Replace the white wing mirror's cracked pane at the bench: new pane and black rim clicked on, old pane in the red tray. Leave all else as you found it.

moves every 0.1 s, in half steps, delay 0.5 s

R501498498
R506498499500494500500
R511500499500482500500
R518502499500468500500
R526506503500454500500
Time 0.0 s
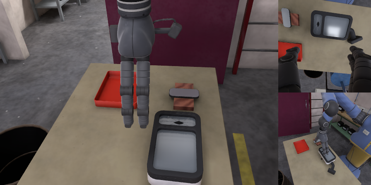C538 R494584357500600500490499400153t500408677i515590678m485590678e560467439

R530506504500446500500e514498511
R533506503500442500500e517494511
R533506503500440500500e516498512
R532508505500440500500e514502514
R532508505500440500500e514504514
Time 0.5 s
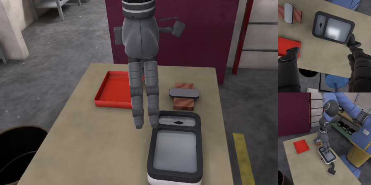C538 R496585357500600499509499400153t500408677i515590678m485590678e561467440

R533508503500440500500e514504511
R533508503501440498500
R533506503501442498500
R532506502500444500500
R530506504500446500500e514502514
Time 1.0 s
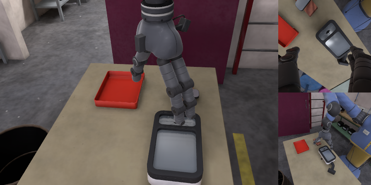C538 R505588359500600499561500421153t500408677i515590678m485590678e566466443

R523504503500456500500e511500509
R516502500500470500500e507504508
R510502497500484500500e503506505
hold
hold
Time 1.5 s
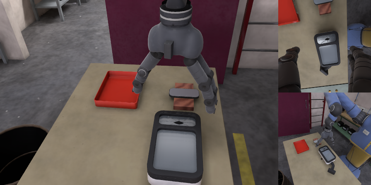C538 R513590361500600500594500467153t500408677i515590678m485590678e570466446

R503496500
hold
hold
hold
hold
hold
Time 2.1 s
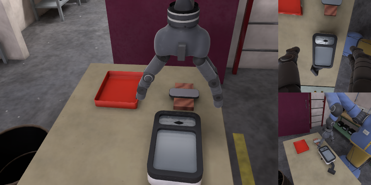C538 R516591361500600500599500486153t500408677i515590678m485590678e571466447

R504496495
hold
R502496497
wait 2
R501516493t500505500i500495500m500495500
R500538487
R498560483i500496500m500496500
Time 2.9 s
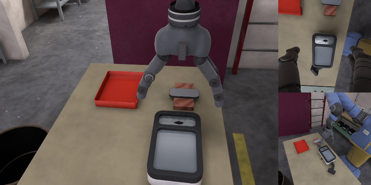C538 R517591361500600500599500486153t500408677i515590678m485590678e572466447

R496572482500502500500i500501500m500501500
R498570486t500507502i500495501m500495501e455562505
R501556493t500502500i500498500m500498500e468564515
R502540497t500508503i500493502m500493502e482546514
R504524498t500498499i500501499m500501499
R502510497t500506501i500495501m500495501
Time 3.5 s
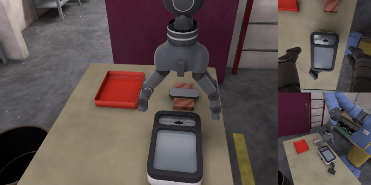C538 R516602359500600500599500486150t500413677i515585678m485585678e566470446

Rt500513502i500490502m500490502
Rt500497499i500502499m500502499
hold
Rt500489497
Rt500496498
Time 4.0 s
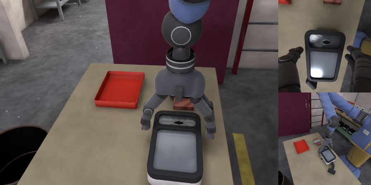C538 R516614358500600500599500485141t500418678i515581679m485581679e557481446

hold
R501498498
Rt500507500i500496500m500496500
R502504497t500514500i500489500m500489500
R501510496t500513500i500489500m500489500
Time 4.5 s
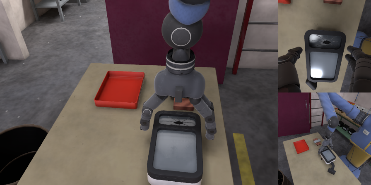C538 R516615357500600500599500485144t500416677i515582678m485582678e557482446

Ri500489500m500489500
R502500497t500497501i500501500m500501500
Rt500501502i500496501m500496501
Rt500516503i500487502m500487502
Rt500533501i500473501m500473501
R501498498t500531500
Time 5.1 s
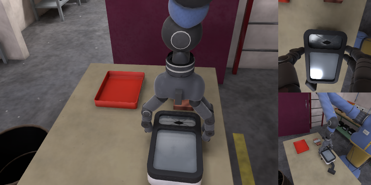C538 R515616357500600500599500485122t500428676i515572678m485572678e556483446

Rt500531499i500474500m500474500
Rt500531499
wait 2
R501490498
R501484498
R501478498
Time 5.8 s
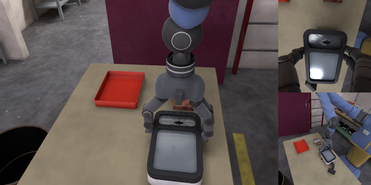C538 R516616357500600500599500485117t500429677i515568679m485568679e556483446

R501474498
R502474497
R500470497
R500470497
R501474498e512486502
R501484498
R502492497
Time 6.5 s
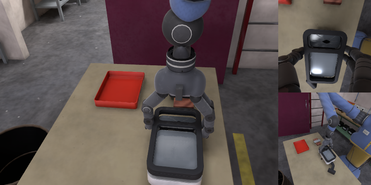C538 R516613357500600500599500485117t500429677i515568679m485568679e557481446

hold
hold
R485498503
R465498508
R444498517
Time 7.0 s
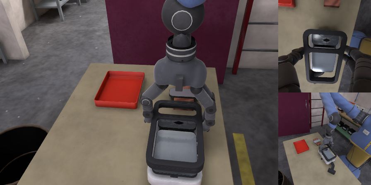C538 R516607357500600500599500485117t500429677i515568679m485568679e560477446

R427498521e488510496
R415498524e485508490
R409498525499500502500e482510488
R409502528e478510485
R413510526
R428536520
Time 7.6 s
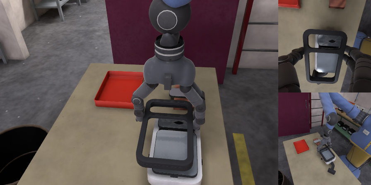C538 R508607360500600500599500485117t500429677i515568679m485568679e558479446

R445562515
R464576510e467548494
R481576505
R493560502e481556511
R498544499e488562518
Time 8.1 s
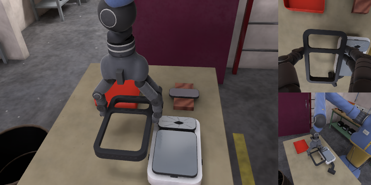C538 R483609367501600499599499485117t500429677i515568679m485568679e552481441

R501526498
R503516500499500502500
R502504497
hold
hold
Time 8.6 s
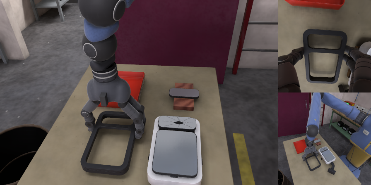C538 R473628370501600499599499485117t500428677i515568679m485568679e544493439

R502500497t500524501i500481500m500482500e498516503
R502496497t500508501i500494501m500494501e501522511
Rt500499500i500501500m500501500
Rt500498500i500502500m500502500
Rt500497500i500503500m500503500
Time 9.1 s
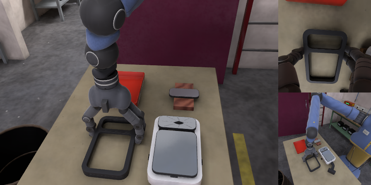C538 R473632370500600499599500485117t500428677i515568679m485568679e543499441

Rt500497500i500504500m500504500
Rt500490500i500511500m500511500
Rt500492500i500509500m500509500
Rt500495500
hold
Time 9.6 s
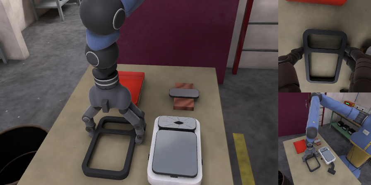C538 R473632370500600498599500485122t500426677i515570678m485570679e543501442

R501494498t500509500i500497500m500497500
R501478498t500508500i500489500m500490500
R502458497t500511499m500490499
R505432497t500501500i500500501m500501500
R510414497t500511501i500494501m500494501
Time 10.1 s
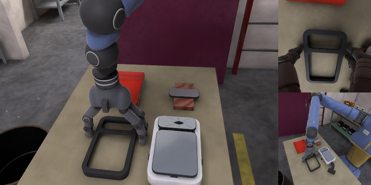C538 R473632370500600498599500485142t500416677i515581678m485581679e543501442

R528412494t500499500i500497500m500497500e529456508
R552424493t500501499i500499499m500497499
R576452488t500497499i500502499m500502499
R594480488501500498500t500512501i500492501m500492501
R601494485t500501500i500499500m500499500e533496526
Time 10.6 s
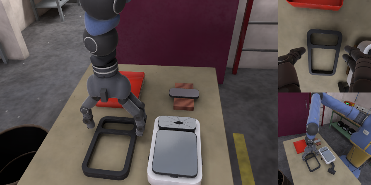C538 R474621370500600498599500485125t500426677i515574679m485574679e546497443

R602498484t500506500i500495500m500494500e533496526
R603500482502500497500t500494499i500503499m500504499e529502525
R598506486e524508524
R573526489e511518519
R543542494e497528510
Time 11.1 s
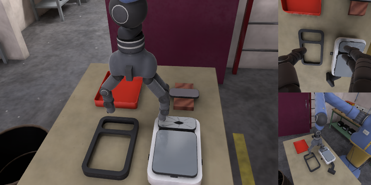C538 R492607368499600499599501485111t500434677i515567679m485567679e556488449

R518540496e491528505
R505526497e493520505
R502512497
hold
hold
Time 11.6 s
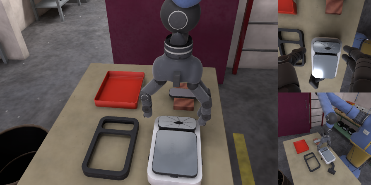C538 R516611365499600500599501485118t500429677i515569678m485569678e563488455

hold
hold
R500498500t500512500i500492500m500492500
R500500503t500515500i500489500m500488500
Ri500489500m500488500
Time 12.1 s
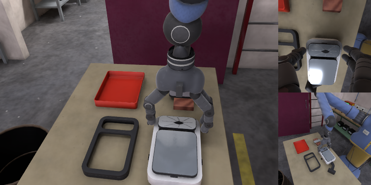C538 R517617365500600500599500485118t500429677i515569678m485570678e561492455

Rt500496500i500498500m500497500
Rt500502501i500497501m500497501
Rt500515500i500488500m500488500
Rt500529498i500478499m500479499
R501498498m500479499
Rt500532496i500474497m500473497
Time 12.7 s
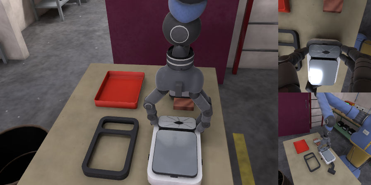C538 R517617365500600500599500485099t500439677i515560678m485560678e561492455

Ri500473497
hold
hold
R501490498
R501480498
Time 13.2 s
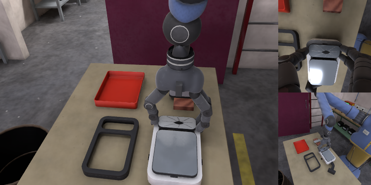C538 R517617365500600500599500485097t500440677i515559679m485559678e561492455

R501472498
R501464498
R502466497
R501468498
R501478498
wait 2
R491496511500508500500
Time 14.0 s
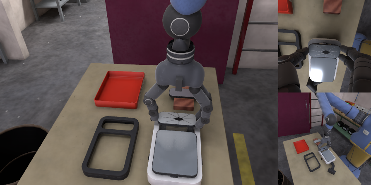C538 R517612365500600500599500485095t500440677i515557678m485557678e563490456

R482494526500516500500e518506516
R468492544500522500500e524506521
R458492556502528501500e526512525
R452492564502534501500e526516525
R451492568502534501500e524514521
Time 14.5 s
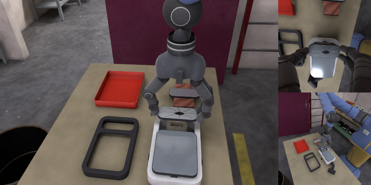C538 R517608365500600500599500485095t500440677i515557678m485557678e564488456

R450494570502536501500
R449498567502536501500
R449504567502534501500
R449510567502534501500e504520511
R451512568502536501500e501516506
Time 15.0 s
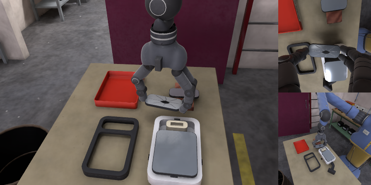C538 R507607379500600500593499462095t500440677i515557678m485557678e570490461

R452510567503534502500e498518506
R449510567503534502500e495518503
R451510566502534501500e492516501
R453510562502534501500e490518500
R458508556503530502500e488516498
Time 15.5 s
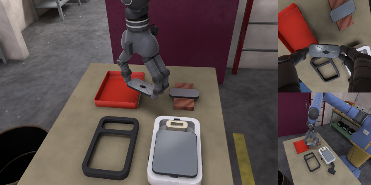C538 R493608398501600499575499434095t500440677i515557678m485557678e574495465

R469506542503522502500e490510497
R480502528502514501500e491508498
R491498511502506501500
R499496502502502501500
hold
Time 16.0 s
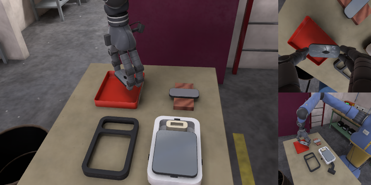C538 R479612418501600499549499413095t500440677i515557678m485557678e572498465

hold
hold
R503514500
R503532502
R502546504500502500500
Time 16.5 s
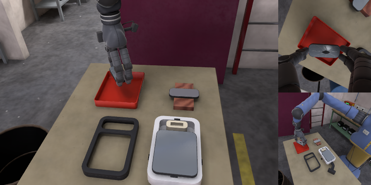C538 R473614425500600500537500407095t500440677i515557678m485557678e571500465

R502550501
R501544498
R502534497e494516501
R502524497
R501512498
R501504498
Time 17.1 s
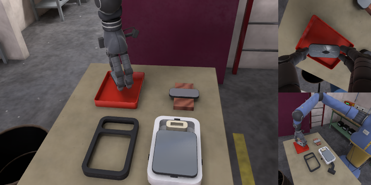C538 R473620426500600500537500407095t500440677i515557678m485557678e570503465

hold
hold
R501500498
hold
R504500498
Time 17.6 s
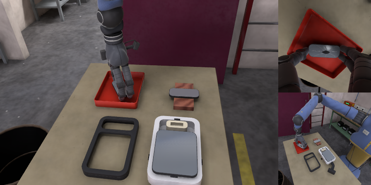C538 R473630426500600500537500407095t500440677i515557678m485557678e568507465

hold
R501500498
hold
Rt500524498i500481499m500482499
Rt500508500i500494500m500494500
R501496498t500499500i500501500m500501500
Rt500498500i500502500m500502500
Rt500497500i500503500m500503500
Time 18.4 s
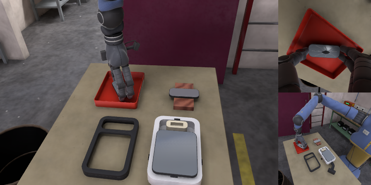C538 R473630426500600500537500407095t500440677i515557678m485557678e568507466

Rt500497500i500504500m500504500
Rt500492500i500509500m500510500
Rt500494500m500508500
Ri500505500
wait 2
R502478497t500498500i500502500m500502500
R504456498i500503500m500503500
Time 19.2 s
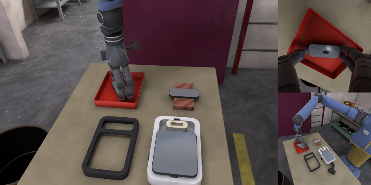C538 R473630426500600500537500407107t500434677i515563678m485563678e568507466

R512434497500494500500
R525426491500488500500e523470506
R543448488500478500500e531476512
R558478485500470500500
R566494484501466498500
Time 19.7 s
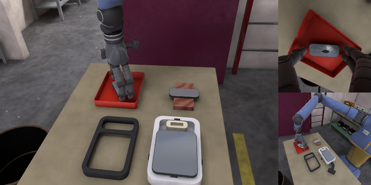C538 R473628426500600500537500407117t500429677i515569678m485569678e568507466

R568498482500464497500
R566498481498464499500
R566498481498466499500e541508522
R565496482500466500500e539504518
R565498482501466498500e538508520
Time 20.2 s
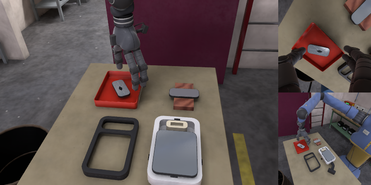C538 R484615423499600500554501416120t500428677i515570678m485571678e577501469

R568498482500466497500e538514520
R568498482498466499500e542510518
R566498484498466499500e542512518
R565496482500466497500
R562498483500468497500
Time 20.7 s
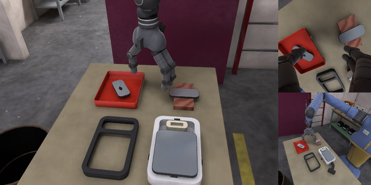C538 R502616419499600500579501439120t500428677i515570678m485571678e589502475

R556498483500470500500
R543498488500478500500
R527498491500486497500
R514498496500492497500
hold
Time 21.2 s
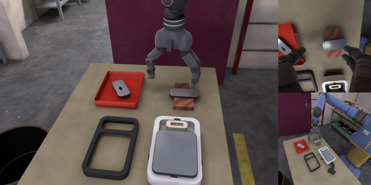C538 R520616415500600500595500468120t500428677i515570678m485571678e600505480

hold
hold
hold
R504514498
R506532502e503514505
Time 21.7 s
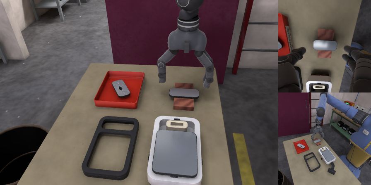C538 R529616413500600500599500484120t500428677i515570678m485571678e606508483

R506544502e502520507
R506546502500498500500e501522506
R503536500e499520504
R501520498e502512504
R501508498e505506504
hold
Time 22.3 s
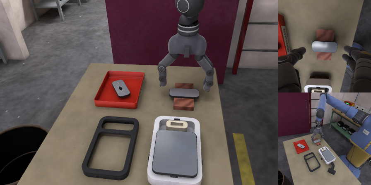C538 R529621413500600500599500484120t500428677i515570678m485571678e606509483

hold
hold
hold
R500498497t500510500i500493500m500492500
Rt500514500i500489500m500488500
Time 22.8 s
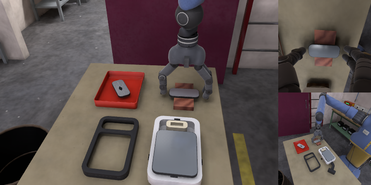C538 R529629414501600500599499484120t500428677i515570678m485571678e604512483

R500496497t500512500i500489500m500488500
Ri500489500m500488500
Rt500492500i500501500m500499500
Rt500500501i500497500m500496500
Rt500510500i500494500m500493500
Rt500521499i500483499m500483499
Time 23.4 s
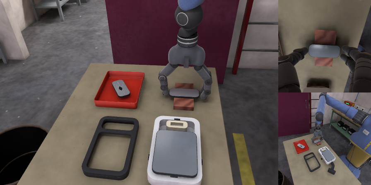C538 R529629413501600500599499484102t500439677i515563678m485562678e604511483

R501496498m500483499
R501484498t500518499i500483499m500481499
R502468497
R502450497t500519499
R501438498m500483499
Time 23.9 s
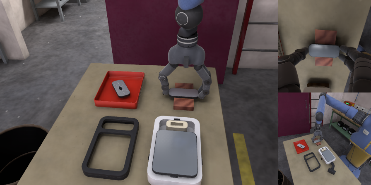C538 R529629413500600500599500484097t500438677i515558678m485558678e604511483

R501444498e514484501
R501458498e510488500
R500478497e506496502
R502492497e503504502
Re503504502
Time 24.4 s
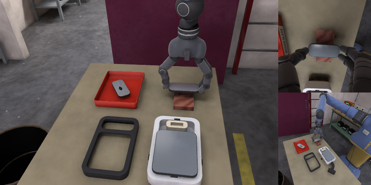C538 R529621413500600500599500484095t500438677i515556678m485556678e606510483

hold
R499496494
R496492479
R492490458
R486486430e446470475
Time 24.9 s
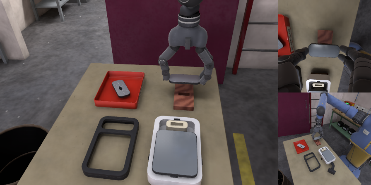C538 R529614413500600500599500484095t500438677i515556678m485556678e608507483

R480480410e429454461
R477478400e419454454
R477478397e419458448
R477478397e421462445
R477480397e422468444
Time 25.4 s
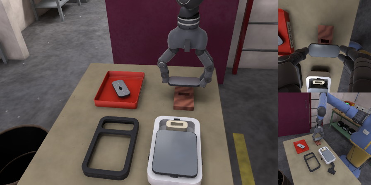C538 R528613407501600500599499484095t500438677i515556678m485556678e603505481

R481488408e431478448
R485500429e445490459
R492510458
R498516486
R501512498
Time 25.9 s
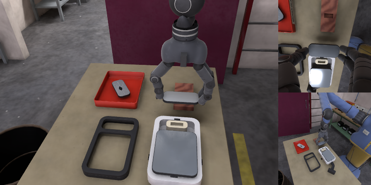C538 R521608380501600501599499484095t500438677i515556678m485556678e580491467

hold
hold
hold
hold
hold
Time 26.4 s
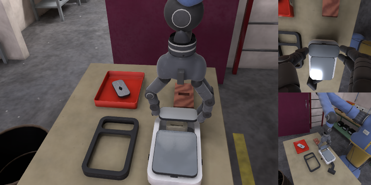C538 R518610367501600500599499484095t500438677i515556678m485556678e566487456

R501508493
R498516486
R499518489502500501500
R501516493
R502512497
R501510498
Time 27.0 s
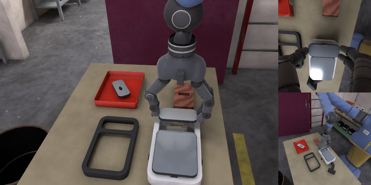C538 R518610367501600500599499485095t500438677i515556678m485556678e566488456

R501506498
hold
hold
R501508498
R501516498
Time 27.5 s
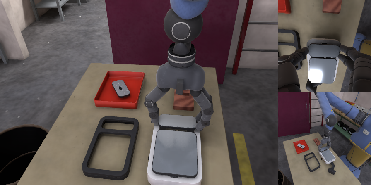C538 R517615365500600500599500484095t500438677i515556678m485556678e562490455

R501522498
R501528498
R501528498
hold
hold
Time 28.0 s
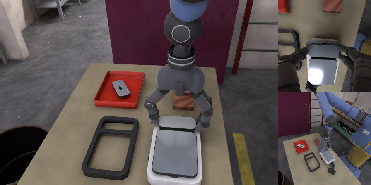C538 R517616365500600500599500485096t500438677i515556678m485556678e561491455

R503518500e500506503
R503508500
R503500500
R503496500
R502496497
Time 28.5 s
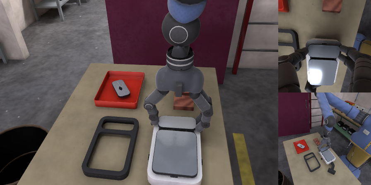C538 R517617365502600500599498485096t500438676i515556677m485556677e561492455

hold
hold
hold
hold
R501496498
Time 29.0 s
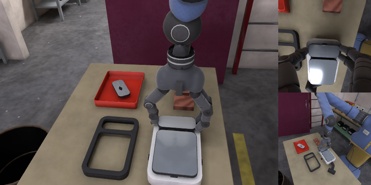C538 R517616365500600500599500485096t500438676i515556678m485556677e562491455

hold
hold
hold
hold
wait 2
R501484498
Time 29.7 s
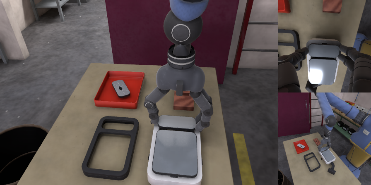C538 R517616365500600500599500485096t500438676i515556678m485555678e562490455

R503472500
R505472504
R507478508
R505488507
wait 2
R501496498
R501496498
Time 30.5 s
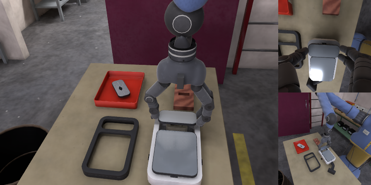C538 R518611366500600500599500485095t500438676i515556678m485555678e564489456

hold
hold
R499506492498502499500
R498514486
R499516489e488508493
R501514493
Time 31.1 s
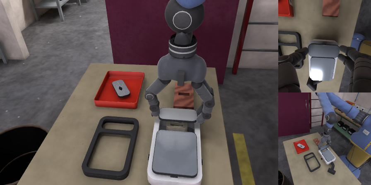C538 R518611367500600500599500485095t500438676i515556678m485555678e565488457

R502512497
R503510500
R501506498
hold
hold
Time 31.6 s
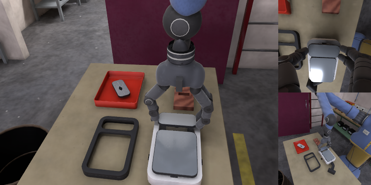C538 R517614365501600500599499484095t500438676i515556678m485555678e563489455

hold
R501506498
R501512498
R501518498
R503524500
R503530500
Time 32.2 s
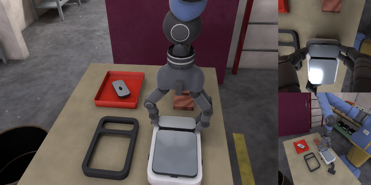C538 R517616365501600499599499484096t500438676i515556678m485555678e562491455

R501536498
hold
hold
R504524498
R504512498
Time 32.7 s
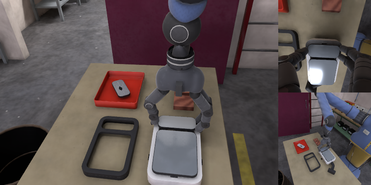C538 R517617365501600499599499484096t500438676i515556677m485555677e561492455

R504504498e506496502
R504496498e508494503
R504496498
hold
hold
R502498497
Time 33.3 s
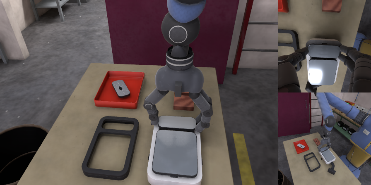C538 R517617365501600499599499484096t500438676i515557677m485556677e561492455

hold
R501498498
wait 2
Rt500510500i500493500m500492500
Rt500501500i500500501m500500501
Rt500498500i500501500m500501500
Rt500497500i500502500m500502500
Rt500497500i500503500m500503500
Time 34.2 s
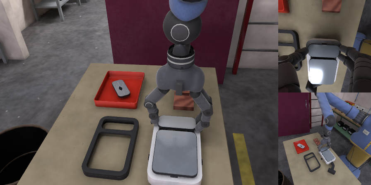C538 R517616365501600499599499484096t500437676i515556678m485556678e562491455

Rt500495500i500508500m500508500
Rt500497500i500507500
Rt500500501i500504500m500505500
hold
Rt500502500
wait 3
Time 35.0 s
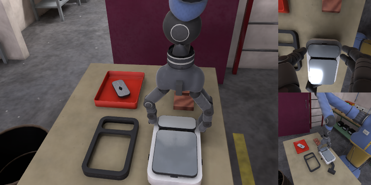C538 R517616365501600499599499484110t500431676i515564678m485564678e562491455

hold
R501494498
R501488498
R500484500502500501500
R498482499
R500486497
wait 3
Rt500508500i500492500m500492500
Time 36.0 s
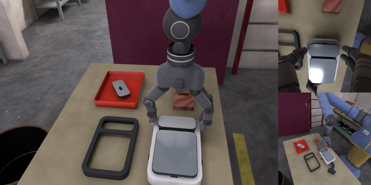C538 R517614365500600500599500484109t500434676i515564678m485565678e563490455

R501500498t500512500i500488500m500488500
Ri500488500m500488500
Rt500507500i500488500m500488500
Rt500504500i500495500m500490500
Rt500504500i500495500m500495500
Rt500504500i500500499m500500499
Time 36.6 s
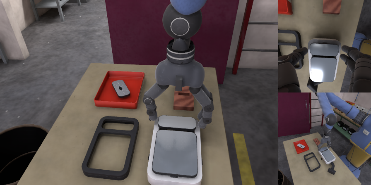C538 R517613365500600500599500484101t500437676i515561678m485561678e563489455

Rt500505500i500501500m500501500
Rt500505500i500501500
Rt500502500i500497500m500497500
Rt500511499i500489499m500489499
Rt500521496i500480498m500480498
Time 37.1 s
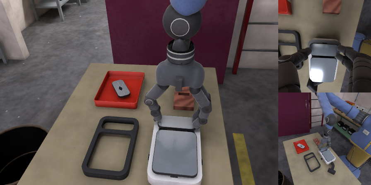C538 R517613365500600500599500484079t500448676i515549678m485549678e563489455

Rt500528493i500476496m500476496
Rt500522495i500480497m500480497
Rt500521496i500481497m500481497
Rt500520496i500482497m500482497
Ri500482498
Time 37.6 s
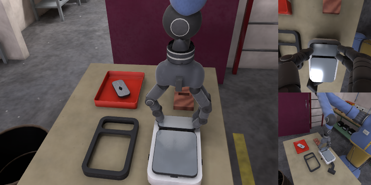C538 R517613365500600500599500484074t500453676i515549678m485549678e563489455

R501502498
R501508498
R501514498
R501520498
R501522498
R501526498
R501526498
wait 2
R501512498
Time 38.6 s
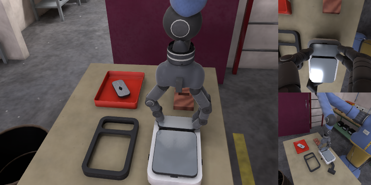C538 R517614365500600500599500484074t500453676i515549678m485549678e562490455

R501500498
R502490497
R502482497e510490503
R502480497
R501480496
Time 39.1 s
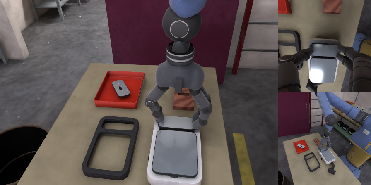C538 R517614365501600500599499484074t500453676i515549678m485550677e562490455

Rt500513498i500484498m500487499
Rt500484503i500510501m500511502
Ri500513502
Rt500484503m500512502
hold
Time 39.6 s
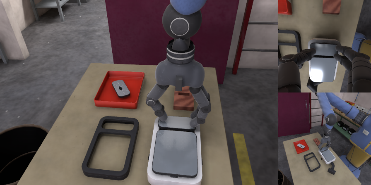C538 R517612365500600500599500484048t500467674i515538677m485536676e563489455

hold
Rt500491500i500509500m500509500
R501500498500498500500t500483500i500517500m500517500
R501502498t500480500i500520500m500520500
R501502498
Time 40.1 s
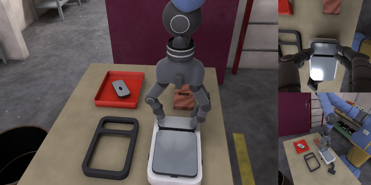C538 R517612365500600500599500484066t500455676i515544678m485544678e563488455

hold
R501500498
R501502498
R502502497m500501500
R502502497
R500502497
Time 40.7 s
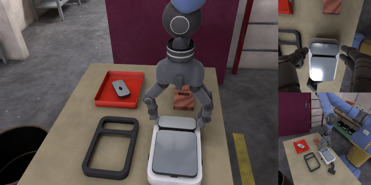C538 R517612365500600500599500485106t500435677i515563679m485563678e563489455

hold
R501500498
R501502498
R501506498
R501508498
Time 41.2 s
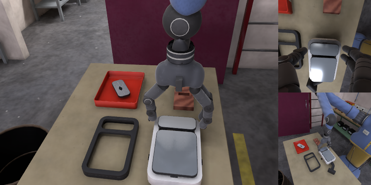C538 R517613365500600500599500485110t500433677i515565678m485566678e563489455

R502508497
R502508497
R503508500
R503504500
hold
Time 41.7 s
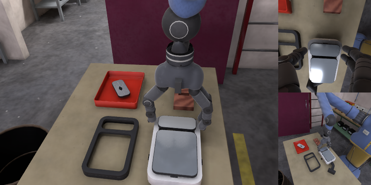C538 R516615365500600500599500485110t500433677i515565678m485566678e562490455

Ri500501500
Rt500499500
Rt500500499i500499500m500499500
Ri500491500m500490500
Rt500501500i500489500m500488500
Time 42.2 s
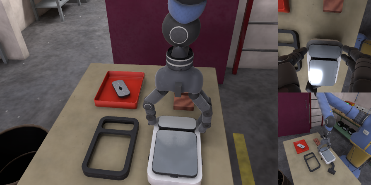C538 R517617365500600500599500485111t500433677i515565678m485566678e561492455

Ri500488500m500488500
Rt500508501i500497500m500497500
Rt500511501i500497501m500497501
Rt500512500i500496500m500496500
Rt500511500i500494500
Rt500511500i500493500m500493500
Rt500511500i500491500m500492500
Rt500512500m500491500
Rt500512500i500490500m500490500
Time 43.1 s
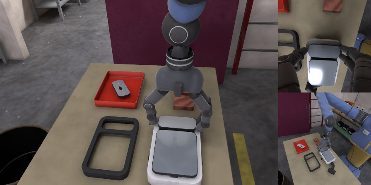C538 R517617365501600500599499485102t500435677i515560678m485559678e561492455

Rt500513500i500489500m500489500
Rt500514500i500488500m500488500
R501500498t500515500i500487500m500487500
R501498498
Rt500517500i500485500m500485500
hold
Rt500519499i500484500m500484500
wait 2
Rt500513500i500489500m500489500
Rt500503500i500497500m500497500
Rt500499500i500501500m500501500
Rt500497500i500503500m500503500
Rt500496500i500504500m500504500
Rt500494500i500506500m500506500
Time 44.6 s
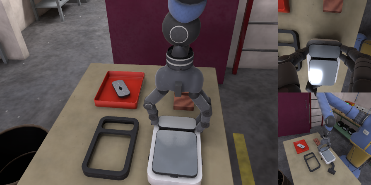C538 R517617365500600500599500485098t500439677i515560678m485560678e561492455

Rt500488500i500511500m500511500
Rt500488500m500512500
Ri500504500m500505500
Rt500499500
Rt500502500m500498500
hold
Rm500499500
Rt500501500
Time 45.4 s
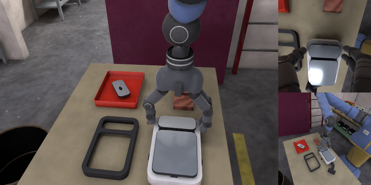C538 R517617365500600500599500485120t500428677i515570678m485571678e561492455

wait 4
R500476497t500493500i500506500m500506500
R494456498t500489500i500511500m500511500
R466452501e508476493
R432458505e492478484
R408474506e476490476
R397492508e464502471
R394500511e461506469
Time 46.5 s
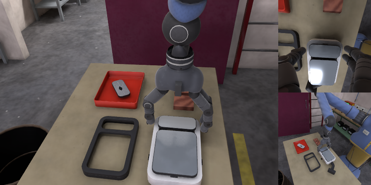C538 R516615365500600500599500485122t500427677i515572678m485572678e562491455

R397502511e460504466
R407516508502500504500
R422534505
R452542503
R480534502
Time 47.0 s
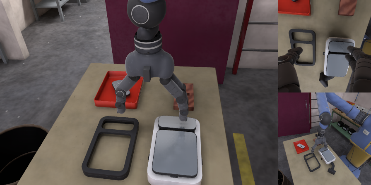C538 R497607367501600500599499485142t500417677i515582678m485582678e558486449

R496518499
R502504497
hold
hold
hold
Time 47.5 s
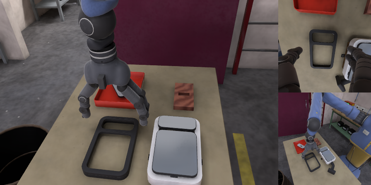C538 R474614370501600500599499485142t500417677i515582678m485582678e547490441

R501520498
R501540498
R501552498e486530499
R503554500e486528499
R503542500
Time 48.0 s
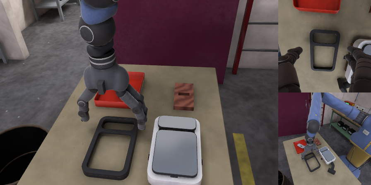C538 R473617370500600500599500485142t500417677i515582678m485582678e546492441

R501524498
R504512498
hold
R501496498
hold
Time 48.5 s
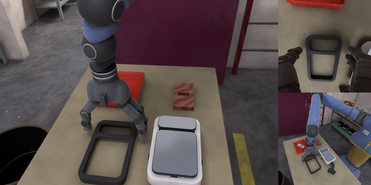C538 R473628370500600500599500485142t500417677i515582678m485582678e543497440

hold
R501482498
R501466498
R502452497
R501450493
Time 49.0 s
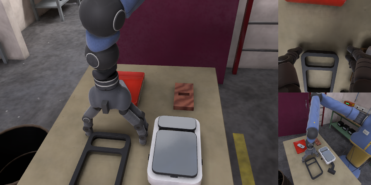C538 R473632370500600500599500485142t500417677i515582678m485582678e542500441

R491458473
R483472451e474486462
R482486440e464492451
R482494440e465500457
R485496455e474504469
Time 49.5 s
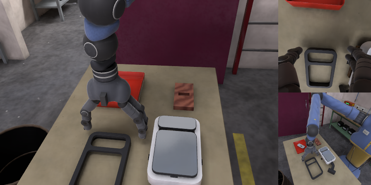C538 R473624370500600500599500485142t500417677i515582678m485582678e544497441

R492498471e483504479
R497496485
R499496494
hold
hold
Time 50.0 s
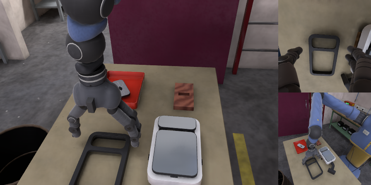C538 R468619357500600500599500485142t500417677i515582678m485582678e538493432

hold
R502514497
R502532494
R501542496
R502542497
R504534498
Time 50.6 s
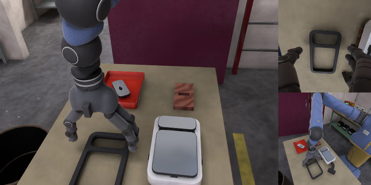C538 R467619354500600500599500485142t500417677i515582678m485582678e536492429

R501520498
R501508498
hold
hold
hold
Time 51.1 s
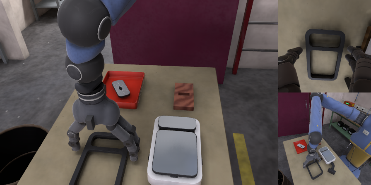C538 R468629353500600500599500485142t500417677i515582678m485582678e533498428

hold
R501498498t500509500i500492500m500492500
R503498500t500513500i500489500m500488500
Ri500489500m500489500
Rt500507500i500489500m500489500
Rt500498502i500498501m500497501
Rt500512503i500490502m500489502
Rt500526503i500482502m500481502
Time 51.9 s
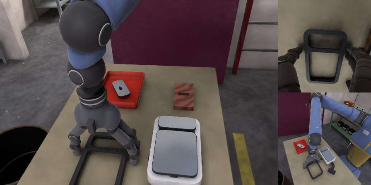C538 R467632354500600500599500485139t500419677i515580678m485580678e532500428

Rt500530501i500479501m500479501
R501496498t500532500i500475500m500475500
R501486498t500532499m500474500
R501474498
R502456497e508476499
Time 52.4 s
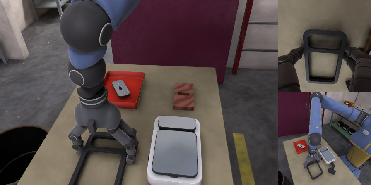C538 R468632354500600500599500485120t500427678i515570679m485569679e533500429

R502440497e511468499
R501428498e514466501
R501428498e516466502
R501442498e511474499
R502458497
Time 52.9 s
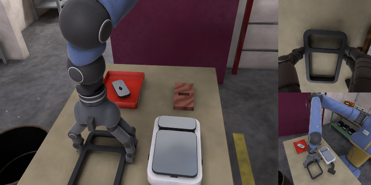C538 R467629354500600500599500485117t500429678i515569679m485568679e533499429

R500478497
hold
hold
hold
R524494499
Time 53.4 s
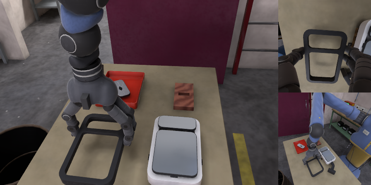C538 R468612354500600500599500485117t500429677i515568679m485568679e538489429

R548492500
R573488504
R590486505e541492545
R602484504497500500500e548490548
R609484504
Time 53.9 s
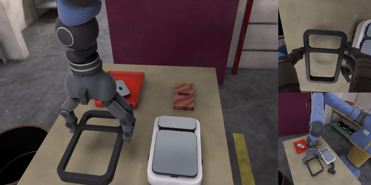C538 R467610354500600500599500485117t500429677i515568679m485568679e538487429

R609484504
R604486504
R592492504e538502535
R574502503498498499500e532504530
R544512499
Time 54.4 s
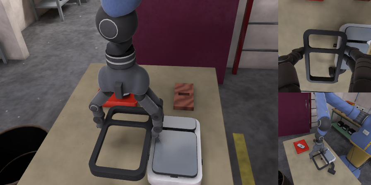C538 R488608355499600500599501485117t500429677i515568679m485568679e548485439

R517518498
R504512498
R501502498500500497500
hold
hold
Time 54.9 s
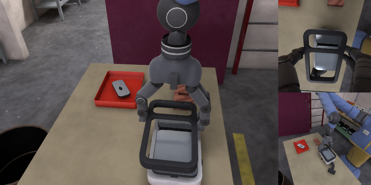C538 R514606357498600499599502485117t500429677i515568679m485568679e559485450

hold
hold
R501510498
R500522500
R500522500
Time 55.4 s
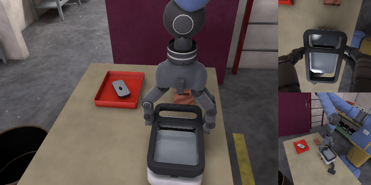C538 R516609357499600498599500485117t500429677i515568679m485568679e559487451

R501516498500502503500
R502512497
R504510498
hold
R501500498
hold
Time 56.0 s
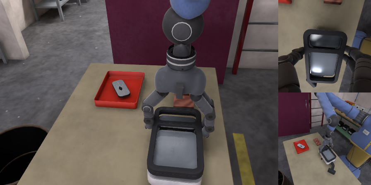C538 R516613357500600498599500485117t500429677i515568679m485568679e557489451

hold
R502506497
R502514497e497508500
R501520498
R501526498
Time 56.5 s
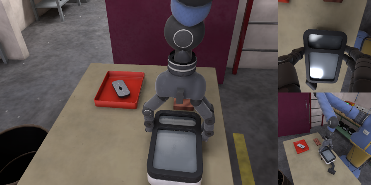C538 R516616357499600499599501484117t500429677i515568679m485568679e557491451

R501526498
hold
hold
R504514498
R504506498
R504500498
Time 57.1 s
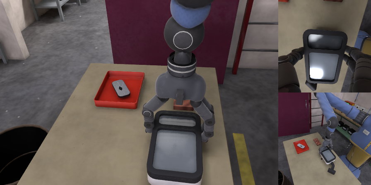C538 R516617357499600499599501484117t500429677i515568678m485568678e556491451

R504494498
R502492497
hold
hold
hold
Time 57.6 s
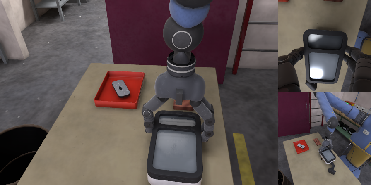C538 R516616357499600498599501484117t500429677i515569678m485568678e556491451

hold
R502494497t500516501i500487501m500487501
R502496497t500501500i500500501m500500501
Rt500499500i500502500m500502500
R501496498t500498500i500503500m500503500
Rt500497500i500503500m500503500
Rt500493500i500507500m500507500
Rt500491500i500509500m500509500
Rt500494500
Rt500498500
hold
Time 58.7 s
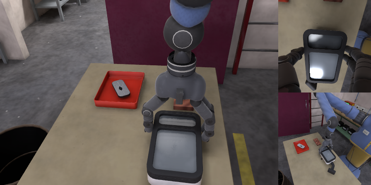C538 R516616357499600499599501484123t500426677i515571678m485571678e556491451

R502494497m500501500
R502480497
R501460498e518480504
R501436498e526466505
R502418497e532460505
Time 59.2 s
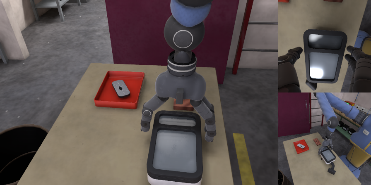C538 R516616357498600499599501484141t500417677i515580678m485580678e557491451

R501412498e533460503
R501418498e530464504
R500436497e522474502
R500458497e514484501
R501480498
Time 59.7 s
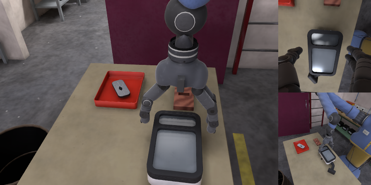C538 R516606357498600498599502484141t500417677i515580678m485581678e560486451

hold
hold
hold
hold
hold
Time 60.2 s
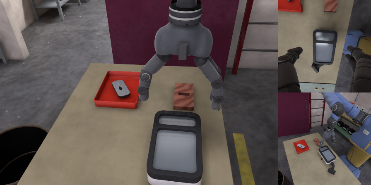C538 R516589357498600498599501485141t500417677i515580678m485581678e567476451

hold
hold
hold
hold
hold
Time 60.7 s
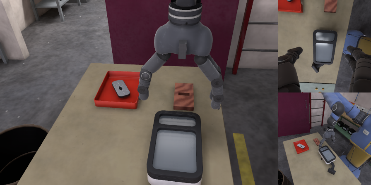C538 R516589357498600499599501485141t500417677i515580678m485581678e567476451

hold
hold
hold
hold
hold
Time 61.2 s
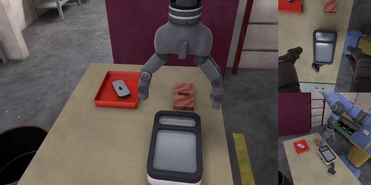C538 R516589357498600499599501485141t500417677i515580678m485581678e567476451

done
